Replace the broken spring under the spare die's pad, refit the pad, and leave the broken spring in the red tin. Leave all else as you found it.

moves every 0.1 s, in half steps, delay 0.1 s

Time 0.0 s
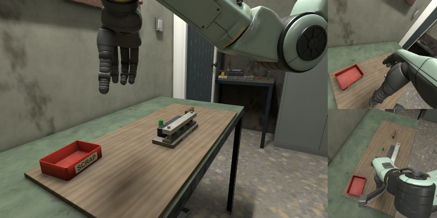C517 R468517363484599500499499600115t519487648i527625649m505626650r484626645e558498345

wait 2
Ri501500500m501500500r500488501
Ri502500500m502500500r500451492
Ri503500500m502500500r502430465
Rm502500500r503440438
Rr504471444
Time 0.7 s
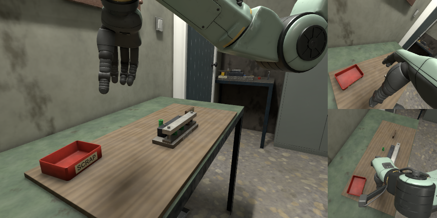C517 R468517363484599500499499600115t519487648i530625649m507626650r484563625e558498345

hold
Rr500500491
Ri500499500r500500498
R506502508500496500500t500504501i500494501m500496500
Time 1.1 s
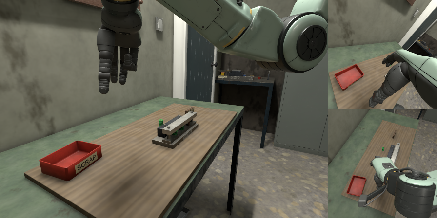C517 R468517363484599500499499600115t519487647i530625649m508626650r487548580e558498345

R519506521501490498500t500507501i500491501m500493500
R533512538503480497500t500510501i500489500m500490500
R545516553503472497500t500510500i500489500m500489500
R551520563503470497500t500510500i500490500m500489500
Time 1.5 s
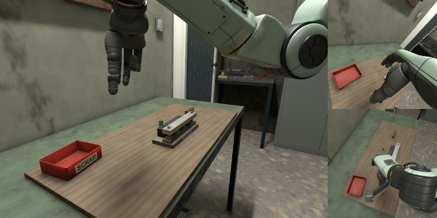C517 R473519369486599500488498599100t520496649i530613650m508617650r487548580e566505350

R554522566505468497500t500510500i500490500m500489500
R554524566505466497500t500511500i500489500m500489500
R556524564504466495500t500512500i500489500m500489500
R556526564504466495500t500511500i500490500m500489500
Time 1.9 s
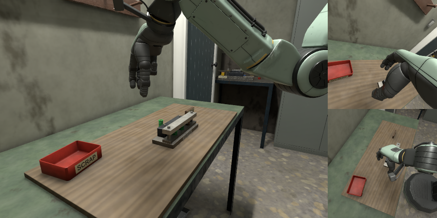C517 R485524383489599500463496593074t520509649i530600650m508603650r487548580e582515358

R554528566505468497500t500510500i500496500m500495500
R554530566505468497500t500503500i500497500m500495500
R556530564504466495500t500502500m500496500
R556532564504466495500t500501500i500498500m500498500r500500499
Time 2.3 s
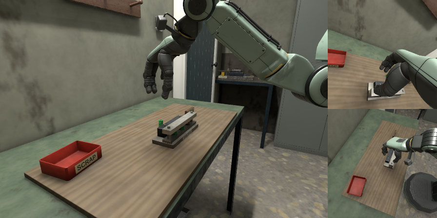C517 R498530398492600500440495580056t520518649i530593650m508594650r487548580e598521364

R556532564505468497500t500512499i500493499m500494499r500500497
R554532563505468497500t500502500i501500500m500499500r499500500
R551532561505470497500r500500501
R542528550503474497500
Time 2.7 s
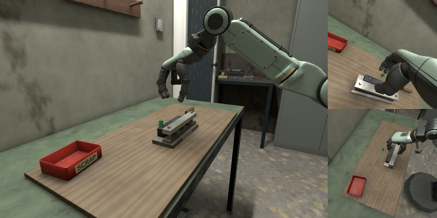C517 R510537412494600502422495562047t520524648i531590650m508590650r486548579e610524366

R530522536503482497500i500501500
R517512520501490498500
R506504508
hold
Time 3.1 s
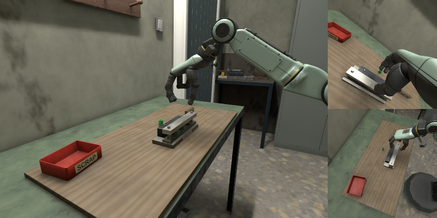C517 R515541419495600502415495552051t520521649i531592650m508591650r487548580e612524367

hold
hold
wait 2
R500512500t500502500i500498500m500498500
R501524498t500505500i500495500m500495500
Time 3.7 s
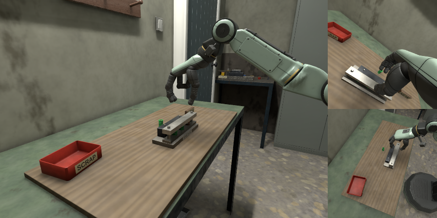C517 R515541419495600502415495552051t520521649i531592650m508591650r487548580e613524367

R501538498t500505500i500495500
R501550498i500498500m500499500
R501550498t501514498i499494499m500494499r500500497
R500544500t500501500i500499500m500499500r499500500
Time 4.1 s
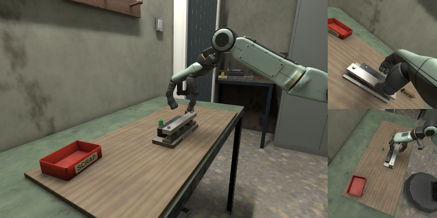C517 R516551419496600502415495552042t520526649i531587650m508587650r487548580e616525365

R500540500t500507499i500495500m500495499r500500499
R500534500t499494501i500501501m500502501r500500501
R500524500i500501500r500500501
R500516500
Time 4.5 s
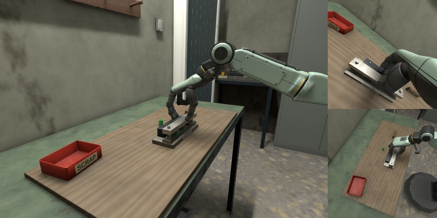C517 R515559419496600502415495552035t520530648i531584650m508584650r487548579e618525364

R501510498t500498500
hold
R500500500
hold
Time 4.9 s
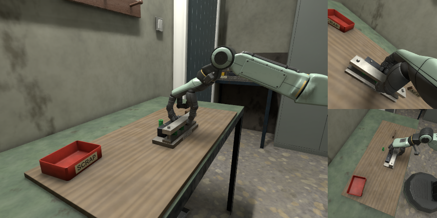C517 R516561418496600502415495552040t519527649i531585650m508586650r486548580e618525363

hold
Rt500504500i500497500m500496499
Rt500505500i500495500m500494499
Rt500505500
Rt500504500i500495500m500496500
Rt500504500i500495500m500501500
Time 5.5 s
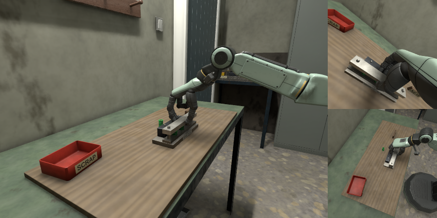C517 R515561419496600502415495552030t519531649i531580650m508580650r486548580e618525363

Rt500505499i500498500m500498500
Rt502519495i499492498m500492497r500501497
Rt503531489i498485495m500485494r500500496
R500498500t504534487i497482494m499484493
R500492500t504535487i497481494m499482494r500500497
R500488500r500500497
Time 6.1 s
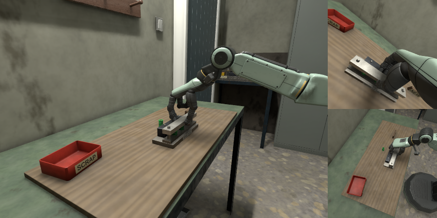C517 R516561418496600502415495552026t520535648i530579650m508580649r486548576e618525363

R500482500r500500497
R500480500m499483493r500501497
R500480500r500501497
R500480500
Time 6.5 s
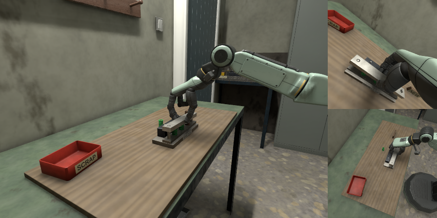C517 R516559419496600502415495552026t519534649i530579650m508579650r486549572e618525364

R500480500r500501497
R500482500
R503476500
R503476500r500501498
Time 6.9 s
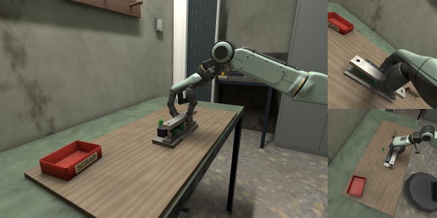C517 R515556419496600502415495552026t519534649i530579650m507579650r486550569e617525364

R500480500
R500484500
R501482498
R501484498
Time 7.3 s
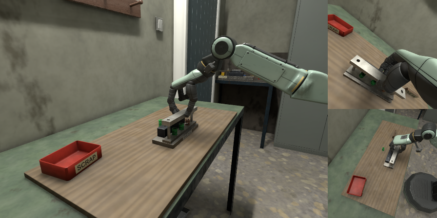C517 R515553419496600502415495552026t520534649i530579650m507579650r486551567e616525364

hold
hold
R499494502
R484490510503500500500
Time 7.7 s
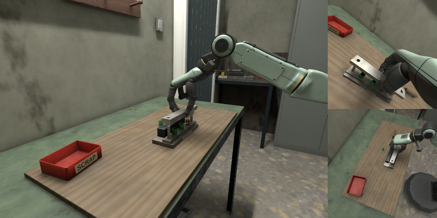C517 R515552419496600502415495552026t520534649i530579650m507579650r486551567e616525365

R468486520504500498500
R443484534504500498500
R423488545504500498500
R412494552
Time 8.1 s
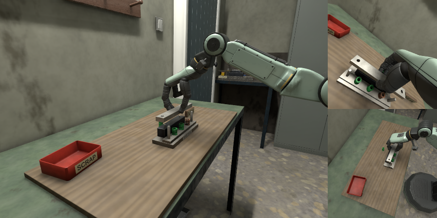C517 R506550425497600505415495552026t520534649i530579650m507578650r486551567e604522371

R411498554
R413502555t503535487r500501500
R414508553
R426528545
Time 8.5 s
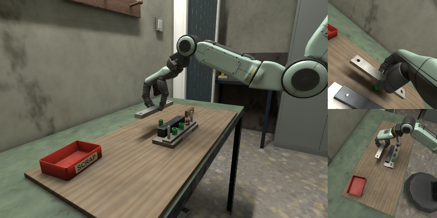C517 R486552437498600505415496552026t519534649i530579650m507579650r486552567e586514382

R440548538
R459560528
R473560517
R489548507
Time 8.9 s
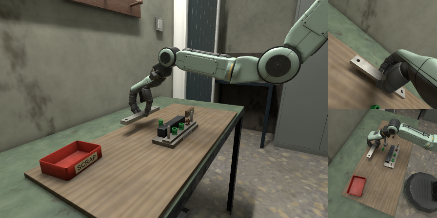C517 R474564444498600505415496552026t519534649i530579650m507579650r486552567e577508387

R497530500
R501516498
R501508498
R503502500
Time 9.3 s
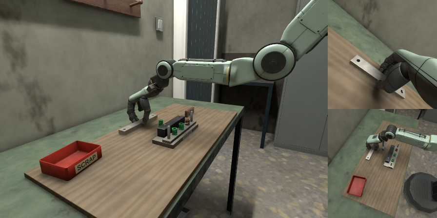C517 R473572445497600505415495552026t519534649i530579650m507579650r486552567e577507387

hold
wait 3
R501502498t501522493i499489497m500490496
Rt500504499i500498499m500498499
Rt500499500i500501500m500501500
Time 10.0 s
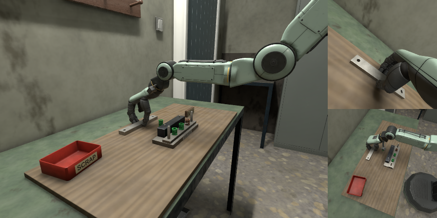C517 R473572445497600505415495552026t519534649i530579650m508579650r486552567e577507387

hold
Rt500499500i499500500
Rt500499500i500501500m500501500
Rt500496500i500504500m500504500
Rt500495500
Rt500495500
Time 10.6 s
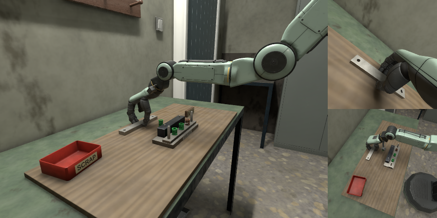C517 R473572445497600505415495552033t519531648i530583650m507583650r486552567e577507387

Rt500495500i500499500m500500499
R500496500m500499500
R500480500m500499500
R505460497t501500500r500499503
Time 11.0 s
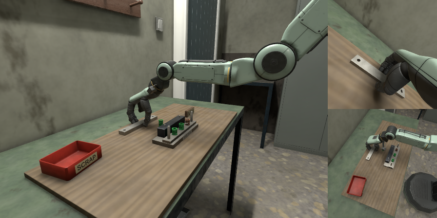C517 R473572445497600505415495552038t519526648i530583650m507584650r486552567e577508387

R519444490t500502501r500499506
R536440478r500499506
R554448467t500502500i501500500m501500500r500499506
R566462458r500499505
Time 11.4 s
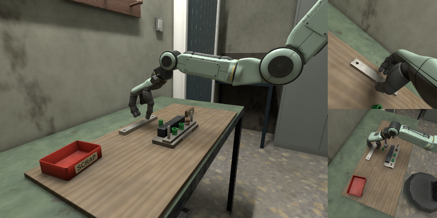C517 R479560441496600506415494552036t519528649i530583650m507584650r486551573e585513382

R567468457r500498505
R560474462r500498504
R543480473
R526488485
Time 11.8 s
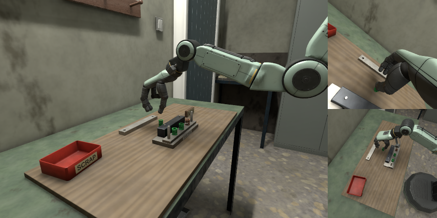C517 R492553433496600506415494552035t520529649i531583650m508583650r486548579e596519376

R511496493
hold
hold
hold
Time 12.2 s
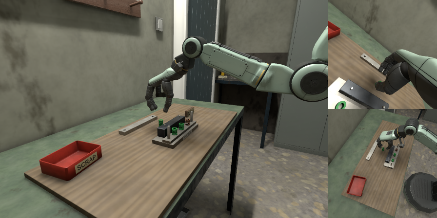C517 R495552431497600506415494552035t520529649i531583650m508583650r486548580e597519375

hold
Ri500501500
Rt500493502i499510502m499491494
Rt500479502i496524502m498475477
Rt500468501i494530501m499471457
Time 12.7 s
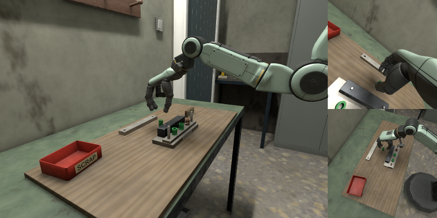C517 R495552431497600505415495552043t519521650i530594652m507572642r486548580e597519376

Rt500467498i492528497m501480449
Rt500477496i493519495
Ri495509497
Rt500496499m500500495
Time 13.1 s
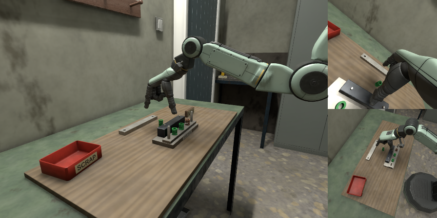C517 R495552431497600505415495552079t520488648i521620650m508552592r486548580e597519376

Ri499505498
hold
R503498500500502500500t500506501i499498500
R513498497498512506500t500510501i499497500
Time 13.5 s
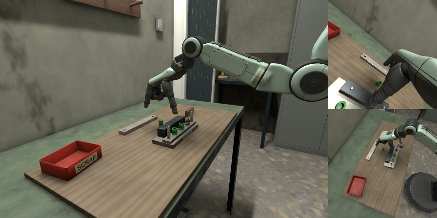C517 R495552431497600505415495552079t519488648i520620650m508552590r486548580e597519375

R522498495497522513500t500512501i500495500
R529498493497526519500t500511500i500494499
R532496493496528520500t500511500i500496498
R532498493496530520500t500511500
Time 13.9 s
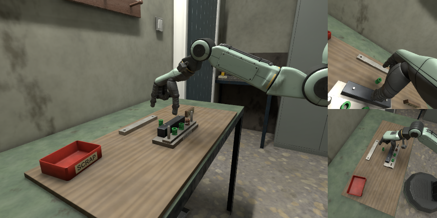C517 R500551430485599504428486568059t520503649i520610651m508552590r486548580e606523370

R529500493496530520500t500511500i500496499
R529502493496530520500t500511500i500493500
R529502493497530519500t500510500i500490500
R529502493497530519500t500510500i500490500
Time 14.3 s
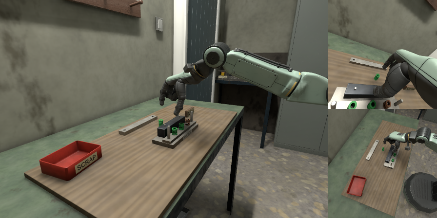C517 R506551429471596507448479583042t520516649i520603650m508552590r486548580e616525364

R529500493496530520500t500509500i500489500
R528502495496530520500t500508500i500489500
R526504493496530520500t500508500i500489500
R526504490496530520500t500509500i501489500
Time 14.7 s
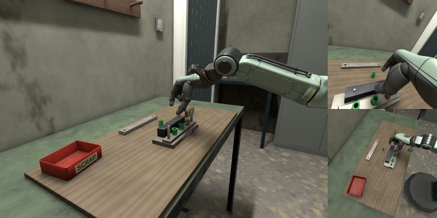C517 R512551428459590512472475593025t520526649i520589650m508552590r486548580e625526359

R528504492496530520500t500508500i501489500
R526506493496530520500t500502499i500496499
R525508492496530517500t501514496i501485496m500500497r500501497
R525508492496532517500t500501500i500499500m500501500r500501500
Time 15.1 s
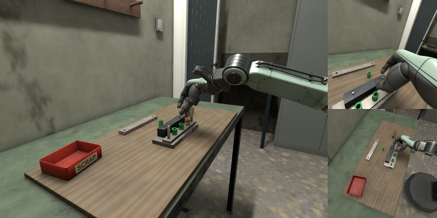C517 R518552426449584520498476597011t520535648i521578649m508552589r486548579e631526357

R524506494496532520500t500500501i500500501m500500501r500500501
R522508492496530520500t500499501i500501501m500500501r500500501
R522510492496530520500t501515496i502485496m500500497r500500497
R524512494496530520500t500499500i500500501m500500501r500499500
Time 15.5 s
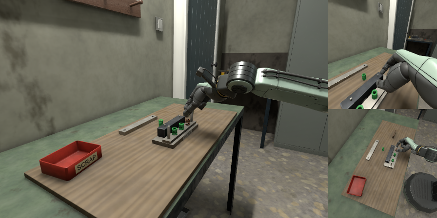C517 R523554425443576531525480595004t520540647i521573649m508552588r486549579e634525356

R522512492496530520500m500500501r500500501
R520512491495530519500r500500502
R519512493495530519500
R519514493496530520500
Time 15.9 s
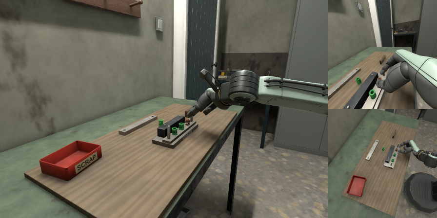C517 R527556424440568542548489587010t520535648i521577650m508552589r486549580e634525357

R518516494496530520500
R515516494496528517500
R514514493496524515500
R508508496498514509500
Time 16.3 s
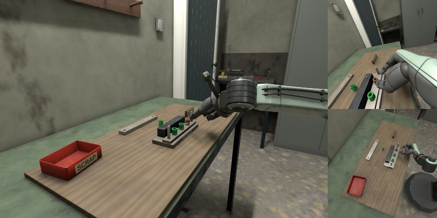C517 R531559423441561553566499575011t520535648i521577650m508552589r486549580e632526357

hold
hold
hold
hold
R494506508
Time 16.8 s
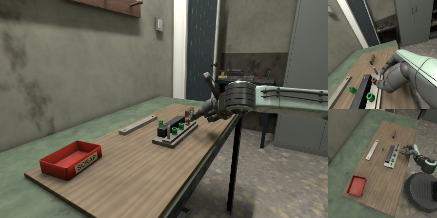C517 R531559423441560554568500574011t520535648i521577650m508552589r486549580e631526358

R487514515
R482520519
R478522521
R479520519
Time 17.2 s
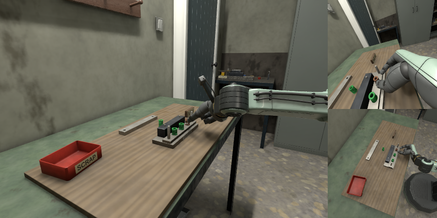C517 R527563427441560554568500574011t520535648i521577650m508552589r486549580e627526358

R483518517
R487514513
R492508506
R496504505
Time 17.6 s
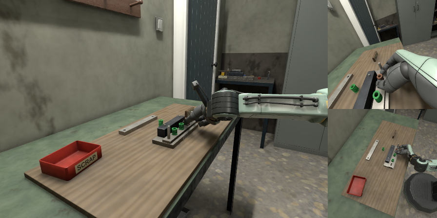C517 R524566429441560554568500574011t520535648i521577650m508552589r486549580e623526359

R499502502
hold
R500500500t500501501i500497500
Rt500504501i500494500
Rt500505500
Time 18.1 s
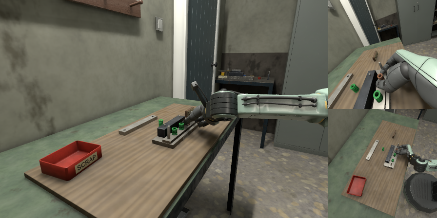C517 R524567430441560554568500574010t520535649i521576651m508552589r486549580e623526359

Rt500506500i501494500
Rt500504499i501496499
Rt501509497i502490496m500500498r500500498
Rt501515495i502485494m500500496r500500496
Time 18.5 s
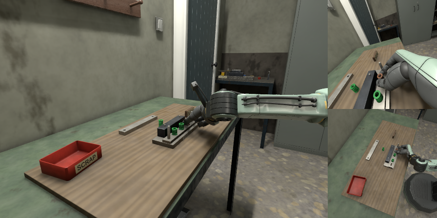C517 R524567430441560554568500574005t519538649i521573651m508552589r486549580e623526359

Rt502516495i502484495
Rt502516495i502485495m500500496r500500496
Rm500500496r500500497
Rm500500496r500500497
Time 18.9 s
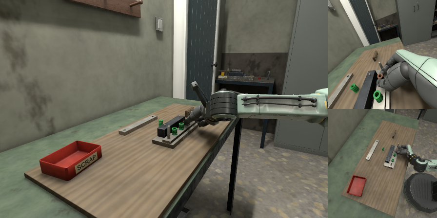C517 R524567430441560554568500574004t519539648i521572650m508552585r486549575e623526359

Rm500500496r500501497
hold
Rm500500496r500501497
R500494500
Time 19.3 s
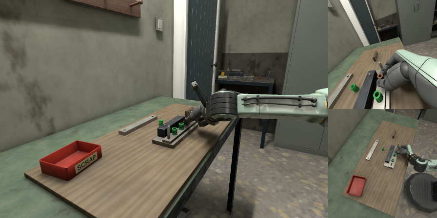C517 R524567430441560554568500574004t519539648i521572650m508553580r486550571e623526359

R500488500m500501497r500501497
R500482500
R500472500
R498458499
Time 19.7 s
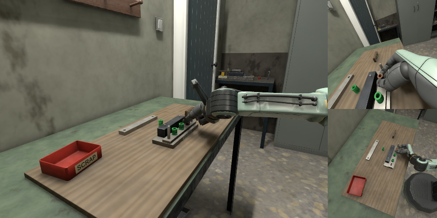C517 R524563430441560554568500574004t519539648i521572650m508554577r486551568e623526359

R494448495500498500500t503515496m500500499r500501499
R471448481500490497500
R444456464500482497500
R425476453498476496500
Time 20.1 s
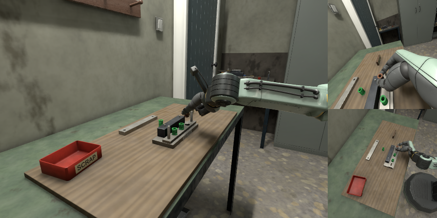C517 R520553427439561551564499577005t520539649i521571650m508554576r486552567e621525359

R417492447499472494500
R415500445499472494500
R415502445498472496500
R415500445498470496500
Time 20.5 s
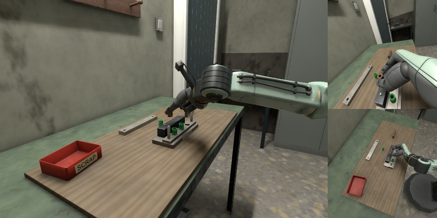C517 R501551414433564537547498588005t520539649i521571650m508554576r486552567e612524359

R415500445498468496500
R415500445498470496500
R415500445498470496500
R414498444498470496500
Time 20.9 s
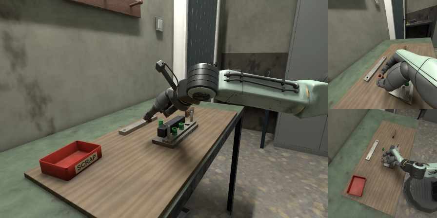C517 R482551401429567522526497596005t520539649i521571650m508554576r486552567e602523358

R413500446497470495500
R413500446498470493500
R414500447499470494500
R414500447498470496500
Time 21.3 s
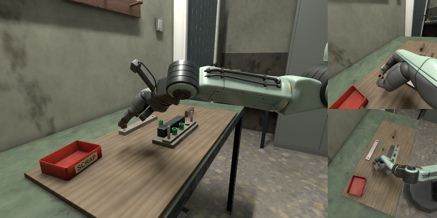C517 R463551388429570505504497600005t520539649i521571650m508554576r486552567e589518357

R414500447498470496500
R413506446498470496500
R417512447497472495500
R422522450498476496500
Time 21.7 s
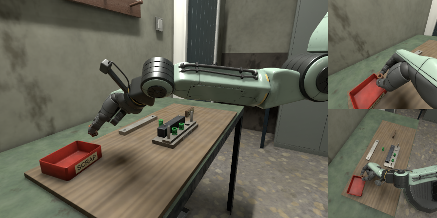C517 R444552375432573489482498598005t520539649i521571650m508554576r486552567e575511356

R428528456498480496500
R447528467497484497500
R464520478498488499500
R483512489
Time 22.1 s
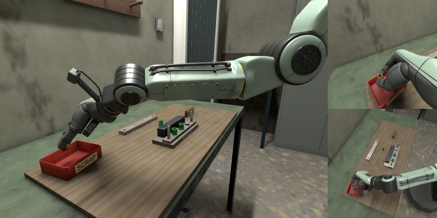C517 R430558366437574479468500595005t520539649i521571650m508554576r486552567e563503354

hold
hold
hold
hold
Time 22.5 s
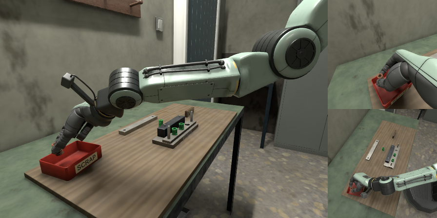C517 R429559365437574478467500594005t520539649i521571650m508554576r486552567e562502354

R500512503
R502524501
R502532501
R500532500
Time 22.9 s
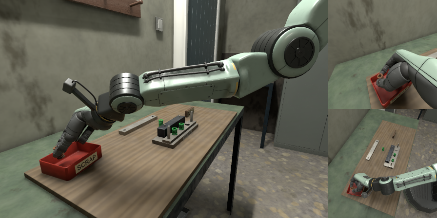C517 R429563365437574478467500594005t520539649i521571650m508554576r486552567e561501354

R500530500
R500524500
R501514498
R500506500
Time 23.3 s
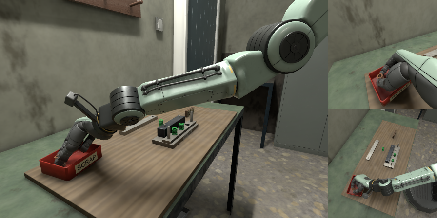C517 R429569365437574478467500594005t520539649i521571650m508554576r486552567e558499354

R500502500
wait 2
Rt501508498i501493498
Rt501500500i500499500
Rt500499500i500501500
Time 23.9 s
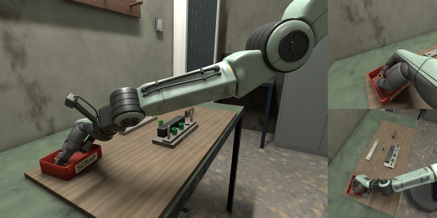C517 R429569365437574478467500594006t520538649i521572650m508554576r486552567e558499354

hold
Rt500499500i500501500
hold
Rt500496500i499504500
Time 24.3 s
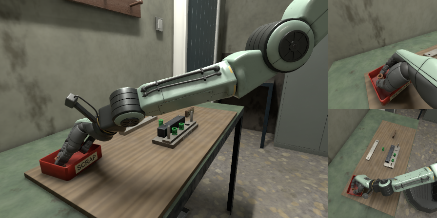C517 R429569365437574478467500594008t520536649i521574650m508554576r486552567e558499354

hold
Rt500498500m500500502r500499502
Rt500501500m500499506r500499506
R500496500m500499505r500499506
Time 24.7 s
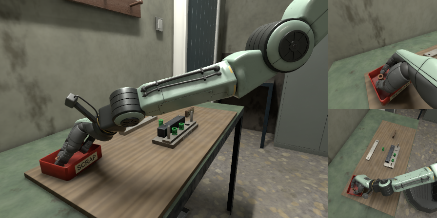C517 R429569365437574478467500594013t520533649i520577650m508553578r486551569e558499354

R500488500m500499508r500499507
R500476500m500500505r500499506
R502466501m500501505r500499505
R511462509m500500503r500499504
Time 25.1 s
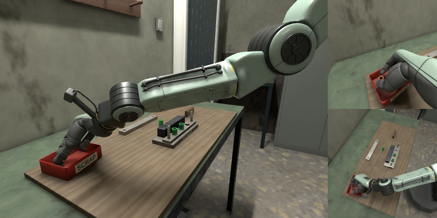C517 R429564365437574478467500594011t520534649i520578650m508552585r486549578e561501354

R525464526501502498500m499500503
R541466545501502496500
R557472560501502496500m500500502
R566482568501504496500
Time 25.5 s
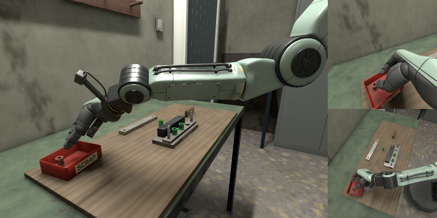C517 R437557374438576480469500595011t520534649i520578650m508552588r486549580e571509358

R569492570501504496500
R568498572501504496500
R568500572502506494500
R568500572502506494500
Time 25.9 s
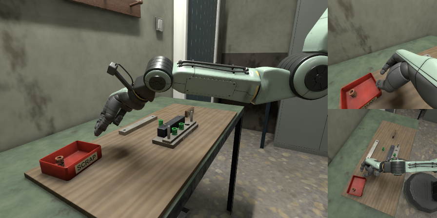C517 R453555390441579482472500596011t520534649i520578650m508552589r486549580e584516363

R568500572501504496500
R568500572502504494500
R568500572502504494500
R567502569502504494500
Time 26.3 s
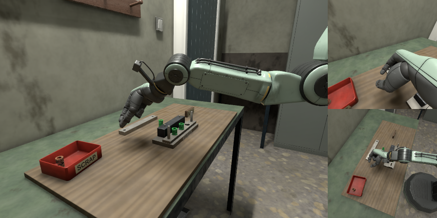C517 R468555406443581485475500597011t520534649i520578650m508552589r486549580e595520366

R567504569501504496500
R568502572501504496500
R568504572502504494500
R567508569501504496500
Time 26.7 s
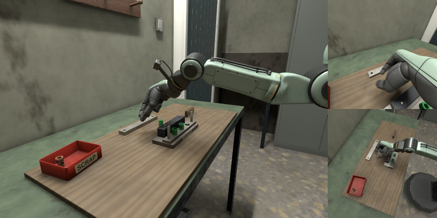C517 R483556422446583487477500597011t520534649i520578650m508552589r486549580e603522368

R567508569501504496500
R566510568
R563512565501502498500
R553510555501502498500
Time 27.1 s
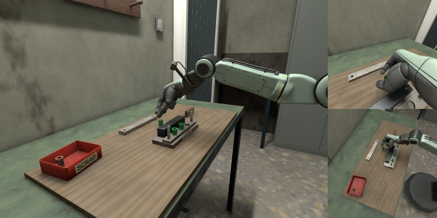C517 R498559437448584488479501598011t520534649i520578650m508552589r486549580e610524369

R538506539501502498500
R521506522
R508504509501502498500
hold
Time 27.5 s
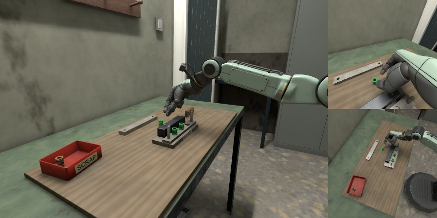C517 R503560443448585489480500598011t520534649i520578650m508552589r486549580e612524369

hold
hold
hold
R494510498
R488520495
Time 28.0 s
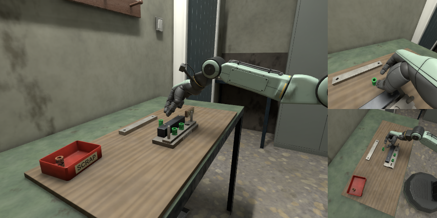C517 R503560443448585490480500598011t520534649i520578650m508552589r486549580e611524369

R483528496
R480532496
R481530495
R485524496
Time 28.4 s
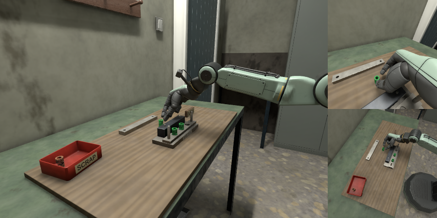C517 R499566442448585489480500598011t520534649i520578650m508552589r486549580e609523370

R488518498
R491512498
R496508499
hold
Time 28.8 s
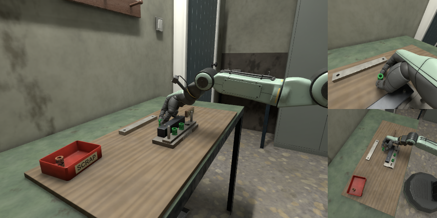C517 R497570441448585490480500598011t520534649i520578650m508552589r486549580e608523371

R500500500
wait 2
Rt500504500i501495500
Rt500506500i501494500
Rt500506500i501494500
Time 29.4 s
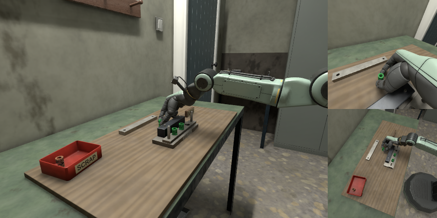C517 R497570441448585490480500598008t520536649i521575651m508552589r486549580e608523371

Rt500501499i500498499
Rt500506498i501493498m500500499r500500499
Rt501512496i502487496m500500496r500500496
Rt502516495i503484495
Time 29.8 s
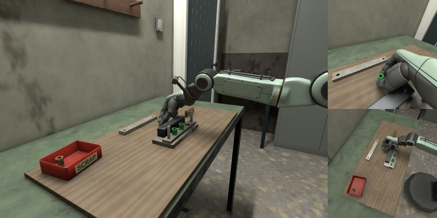C517 R497570441448585490480500598005t519538649i521573650m508552589r486549579e608523371

Ri502485495m500500496r500500496
R500496500m500500496r500500497
R500492500t502515496m500500496r500500497
R505480497500504500500m500500496r500501497
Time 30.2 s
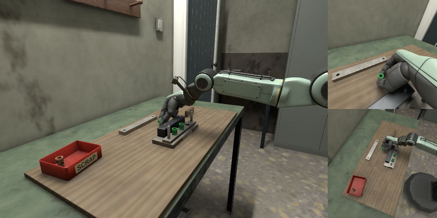C517 R497570441448585490480500598004t519539648i521572650m508552583r486549574e608523371

R514468493500510503500m500500496r500501497
R526452485502518507500
R536436478504528508500m500500497r500501497
R543434473502534510500
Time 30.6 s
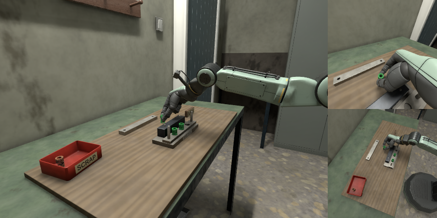C517 R501561439445583496491498600004t519539648i521572650m508553579r486550571e613524366

R547448472502534510500m500501497r500501497
R548468470502536510500
R547484472502536510500
R548496470502536510500
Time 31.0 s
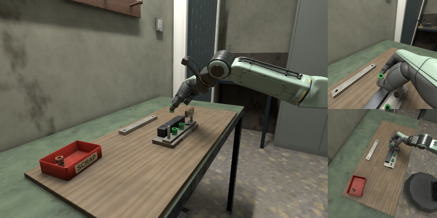C517 R511551434440579514518497598004t519539648i521572650m509554576r486551568e622525360

R550506471504536511500
R547512472504536511500
R546516473502536510500
R538524479502536510500
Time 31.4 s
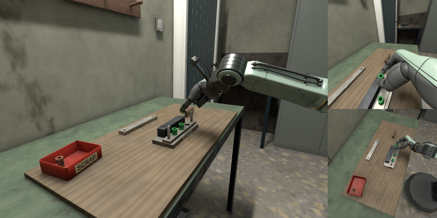C517 R522552428440573532544497590004t519539648i521572650m509554576r486551568e628526358

R523536488502538510500
R506540499502532510500
R491538511501520506500
R487528513500512503500
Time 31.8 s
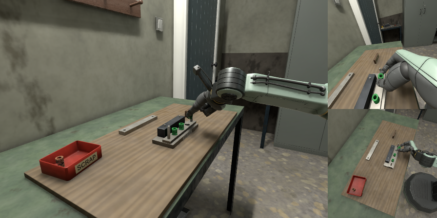C517 R526559427444567548565500576004t519539648i521572650m509554576r486551568e624526359

R494512508
R499502502
hold
hold
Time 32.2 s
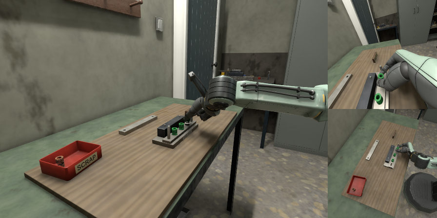C517 R525561429445567550568500573004t519539648i521572650m509554576r486551568e622525359

hold
hold
Rt503515496r500501500
hold
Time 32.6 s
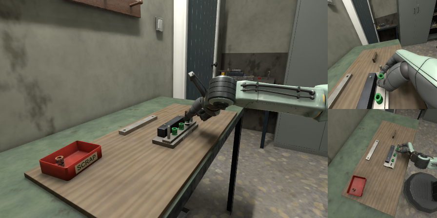C517 R525561429445567550568500574004t519539648i521572650m509554576r486551568e622525359

hold
R500508500
R499514502
R499514502
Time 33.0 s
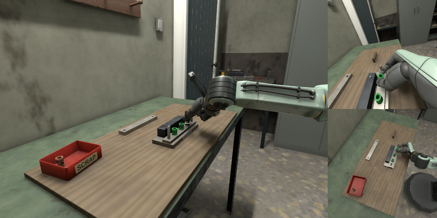C517 R525563429445567550568500574004t520539649i521572650m509554576r486552568e622525359

R500510500
R501508498
R503504497498500499500
R498502499492500491500
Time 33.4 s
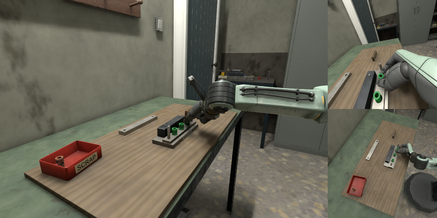C517 R525565429445567550568500574004t520539649i521572650m509554576r486552568e622525359

R495500503484500482500
R491500508479500478500
R491502508478500479500
R493502505483500483500
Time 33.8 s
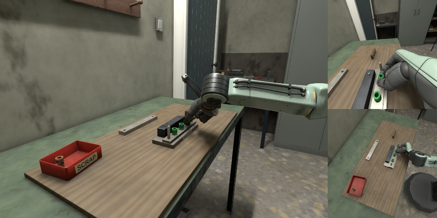C517 R524565430455579541568500574004t520539649i521572650m509554576r486552568e614525361

R495502503489500488500
R497500503495500493500
hold
hold
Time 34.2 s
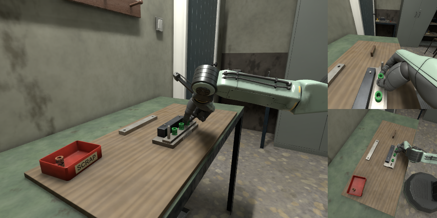C517 R524566430461585536568500574004t520539649i521572650m509554576r486552568e611524362

Rt502511497i502489497
Rt501504499i501496499
Rt500499500i500501500
hold
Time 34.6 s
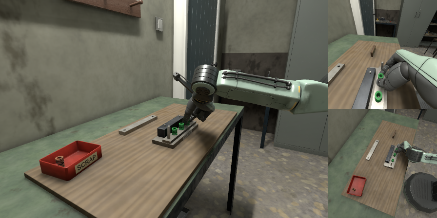C517 R524566430461585536568500574005t520539649i521573651m509554576r486552568e611524362

Rt500499500
Rt500499500i500501500
Rt500497500i499503500
Rt500497500
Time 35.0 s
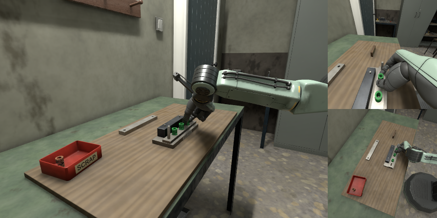C517 R524566430461585536568500574008t519537649i521575651m509554576r486552568e611524362

Rt500498500m500500502r500499502
Rr500498506
Rt500501500m500499508r500497508
R500494500m500499506r500498508
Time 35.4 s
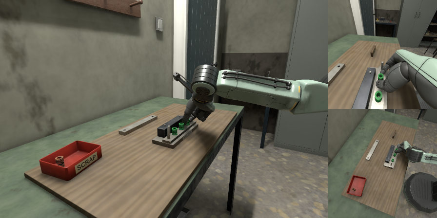C517 R524566430461585536568500574012t519535649i520577651m509553577r486550571e611524362

R500486500m499499509r500499506
R500474500m499500506
R497466500500498500500m499500506r500500502
R493462499501486496500
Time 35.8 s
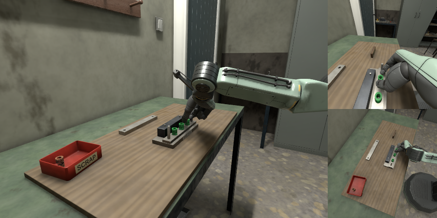C517 R524562430461585536568500574010t519535649i520577651m508552587r486548579e610524362

R487462500503474490500
R484462500503470487500
R483464499502468488500
R483466499502470491500
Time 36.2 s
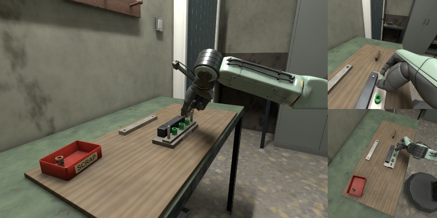C517 R521553430461587529552494585010t519535649i520577651m508552589r486548579e611524362

R487472500504476493500
R493484499501486496500
hold
hold
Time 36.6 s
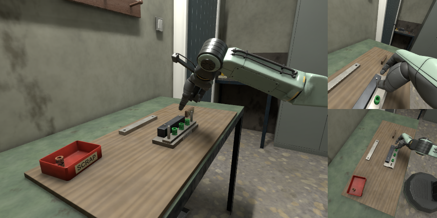C517 R518549429462589524538491592010t519535649i520577651m508552589r486548579e612524362

hold
Rt500498500i500502500m500500501
Rt500489502i500514502m500501510
Rt500472502i504530502m499517540
Rt500461500i508539500m498543555
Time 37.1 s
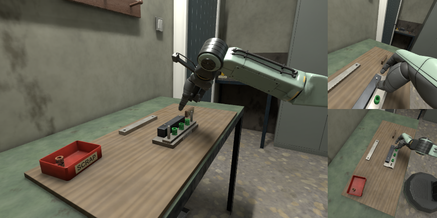C517 R518549429462589524539491592029t519524651i521592653m507553604r486548579e612524362

Rt501467498i507532497m498567546
Rt500477496i507519496m502551521
Rm502530503
Rm502514499
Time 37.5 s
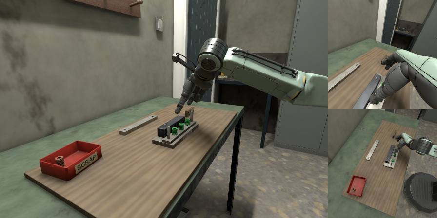C517 R518549429462589524539491592112t519489648i530622650m507617650r486548579e612524362

hold
hold
R484500507501490496500t500507501i500499500m500496500
R466500513504480493500t500511501i500495500m500491500
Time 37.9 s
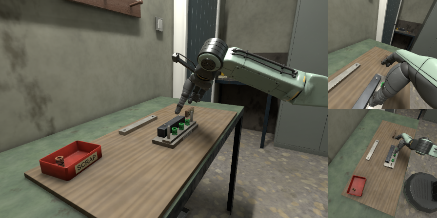C517 R517549430462589524536491593115t519489648i530621650m508625650r486548579e611524363

R455500517503472490500t500513501i500493499m500488500
R449500520502468488500t500512500i500494498m500489500
R449502520502466488500t500511500m500489500
R451500519503466490500t500511500i501496499m500489500
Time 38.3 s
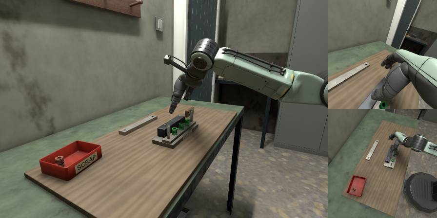C517 R506549434465592517512487598087t519505648i530611650m508610650r486548579e605523366

R455502517503466490500t500511500i501494500m500489500
R455504517503466490500t500511500i500491500m500489500
R453504516503466490500t500511500i500489500m500489500
R455504517503468487500t500510500i500489500m500489500
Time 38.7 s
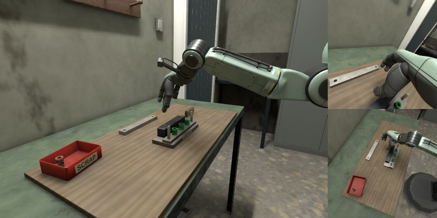C517 R496550437470595511486485598062t519518649i531602650m508596650r486548579e599521370

R459506515503468487500t500508500i500489500m500489500
R459508515503466490500t500501500i500489500m500495500
R460508514503466490500t500501500i500495500m501496500
R463508513502466488500t500502500i500495500
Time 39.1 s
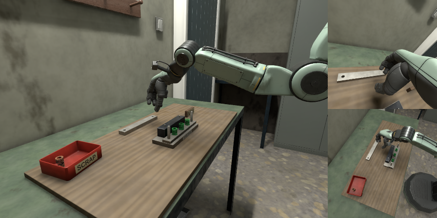C517 R487552440477597506460485590045t519524649i531589650m508587650r486548579e593518375

R466510513502466488500i500497500
R466512513503468490500m500498500
R467514512503468490500t501500500i500499500m499500500
R468516510502466488500t500502500i500499500m500499500
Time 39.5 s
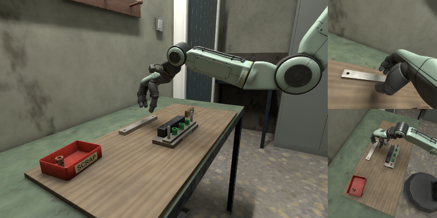C517 R480555443485599503437488577040t519526649i531586650m508585650r486548579e586514380

R471516510502466488500t500501500m500501500
R474516510503468490500
R476516506502470491500
R481514505502474491500
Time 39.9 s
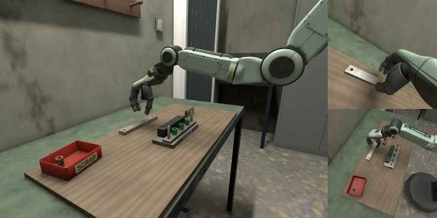C517 R474559445494600503419493559039t519527649i531585650m508586650r486548579e579509386

R489508504501486496500
hold
R503500500
R503498500500500500500
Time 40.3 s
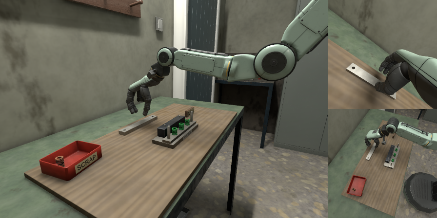C517 R473560445495600503416495554039t519527649i531585650m508586650r486548579e578508388

hold
hold
hold
R500512500
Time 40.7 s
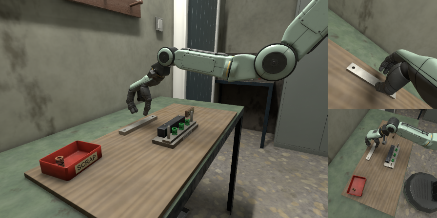C517 R473560445496600503416495553039t519527649i531585650m508586650r486548579e578508388

R501524498
R501532498
R500536500
R500534500
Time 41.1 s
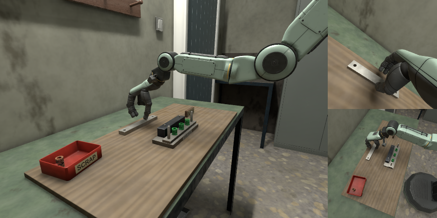C517 R473566445496600503416495553039t519527649i531585650m508586650r486548579e578508388

R502530501
R500522500
R500516500
R500508500
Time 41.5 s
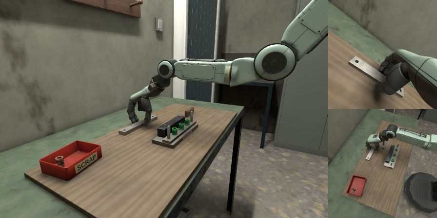C517 R473572445496600503416495553039t519527649i531585650m508586650r486548579e577508388

R500504500
hold
R500500500
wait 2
Rt500503500i500497500m500497500
Rt500505500i500495500m500495500
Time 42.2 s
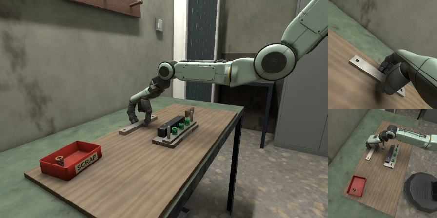C517 R473572445496600503416495553038t520528649i531585650m508585650r486548579e577508388

hold
Rt500504500i500495500m500495500
Rt500504500i500501500m499500500
Rt500504500i500501500m500501500
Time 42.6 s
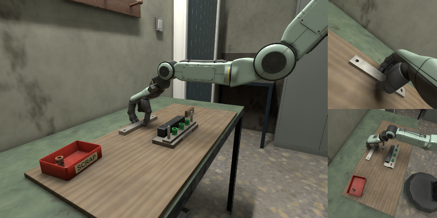C517 R473572445496600503416495553030t520532649i531581650m508581650r486548579e577508388

Rt501511497i499493498m500494498r500500499
Rt502523492i498485496m500486495r500500496
Rt503533487i498480494m499480492
Rr500500496
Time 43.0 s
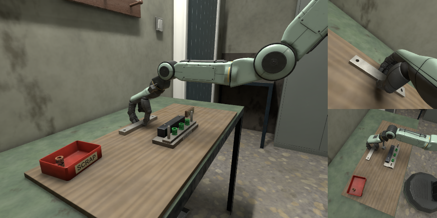C517 R473572445496600503416495553026t520535648i531580650m508580650r486549576e577508388

R501496498t503533487i498481494r500500497
R501494498r500500497
R500486500m499482493r500501497
R500474500
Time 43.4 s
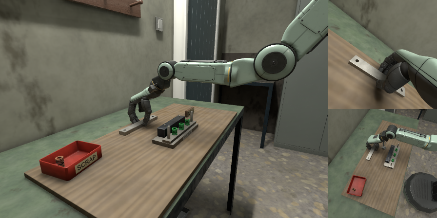C517 R474572445496600502416495553026t520535648i531579650m508580650r486549572e578508388

R501456498t504533487r500501497
R508444496
R517426488500498500500r500501497
R527416483
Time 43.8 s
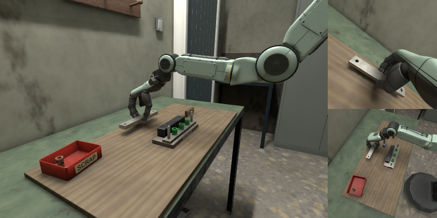C517 R475562444496600503415495553025t520535648i531579650m509580650r486550569e580510386

R542424475
R560446462t504534487r500501499
R575466453
R582482448
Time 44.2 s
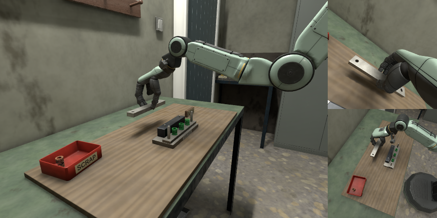C517 R487550436495600503415494553025t520535648i531579650m509580650r486551568e590516380

R583492447
R583496447
R582496448
R578496450
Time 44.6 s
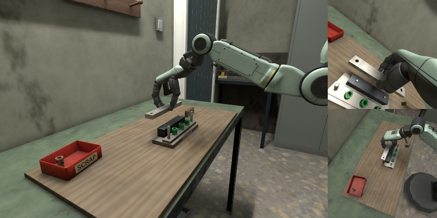C517 R505550425495600503415494553025t520535648i531579650m509579650r486551568e606523370

R564502460
R543510473
R521510487
R507502495
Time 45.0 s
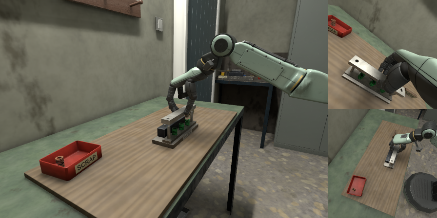C517 R516552419495600503415495553025t520534648i531579650m509579650r486551567e616525364

hold
hold
hold
hold
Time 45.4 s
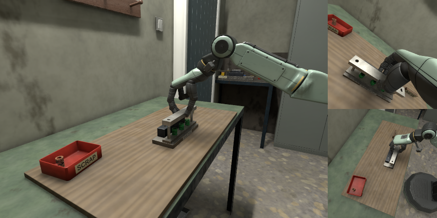C517 R516552419496600503415495553025t520534648i531579650m509579650r486551567e616525364

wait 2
R502496501
R504500501
R503502500
R503504500
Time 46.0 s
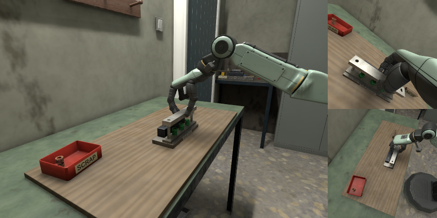C517 R516553419496600502415495553025t520534648i531579650m509579650r486551567e617525364

R500504500
R500506500
R501504498
R503504500
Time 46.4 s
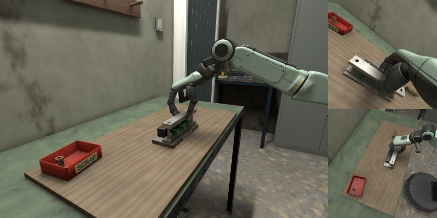C517 R516556419496600502415495553025t520534648i531579650m509579650r486551567e617525364

R501504498
R501506498
R501506498
R503506500
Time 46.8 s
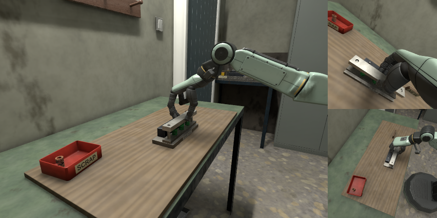C517 R516558419496600502415495553025t520535648i531579650m509579650r486551567e618525363

R503504500
R501504498
R501504498
R501502498
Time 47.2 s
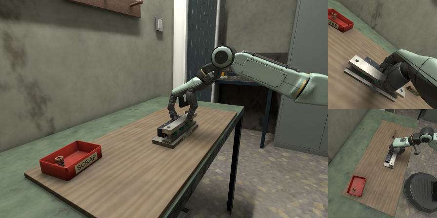C517 R516560419496600502415495553025t520535648i531579650m509579650r486551567e618525363

hold
R500494500
hold
hold
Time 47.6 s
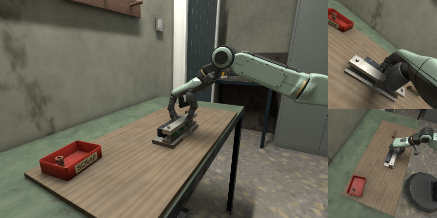C517 R516560419496600502415496553025t520535648i531579650m509579650r486551567e618525363

hold
hold
hold
R501500498t502523493i498488497m499488496
Rt501506499i500497499m500497499
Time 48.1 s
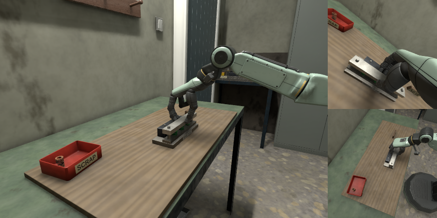C517 R516560419496600502415495553025t520534648i531579650m509579650r486551567e618525363

Rt500499500i500501500m500501500
hold
Ri500501500
Rt500499500m500501500
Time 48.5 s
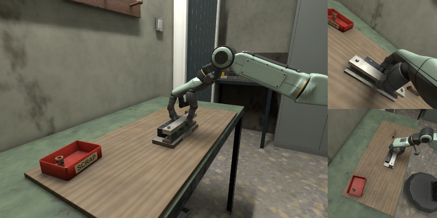C517 R516560419496600503415495553030t520532649i531582650m509582650r486551567e619525363

Rt500497500i500503500m500503500
hold
hold
Rt500498500m500499500r500498505
R502496501t500497500i499502500m500501500r500499506
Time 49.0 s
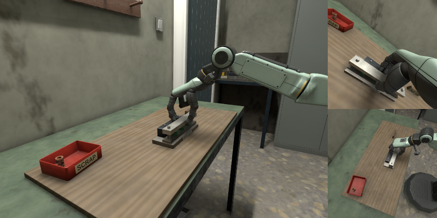C517 R516560419496600503415495553036t520530649i531584650m509584650r486551568e619525363

R502480501t500494500i499505500m500505500r500499507
R503462500500502503500t500491500i500508500m500509500r500499507
R514442499504504508500t500489500i500510500m500510500
R527432496508506515500t500489500i500511500m500511500r500499504
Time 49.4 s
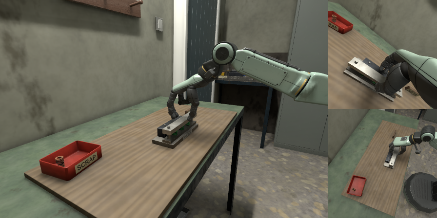C517 R517554419494600503416493554049t519522649i531591650m509590650r486549577e619525363

R538438495513508521500t500490500i500510500m499510500
R541450495514508524500i500506500
R536464494511506522500
R524478496508506515500
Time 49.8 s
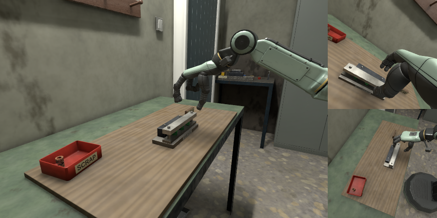C517 R524541418478597513422475557071t519511649i531601650m508601650r486549579e632525355

R511490499505504507500
hold
hold
hold
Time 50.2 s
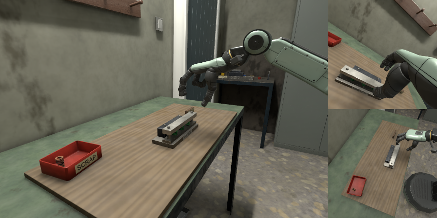C517 R526539418474595516424470558072t519511649i531601650m508602650r486549579e635525353

hold
hold
hold
hold
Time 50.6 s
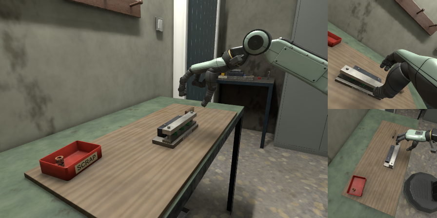C517 R526539418474595516424470558072t519511649i531601650m508602650r486549579e635525353

hold
hold
hold
hold
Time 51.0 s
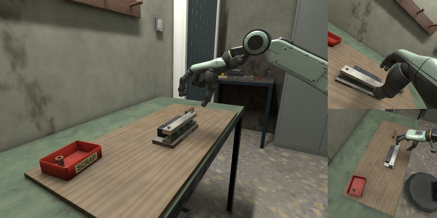C517 R526539418474595516424470558072t519511649i531601650m508602650r486549579e635525353

done
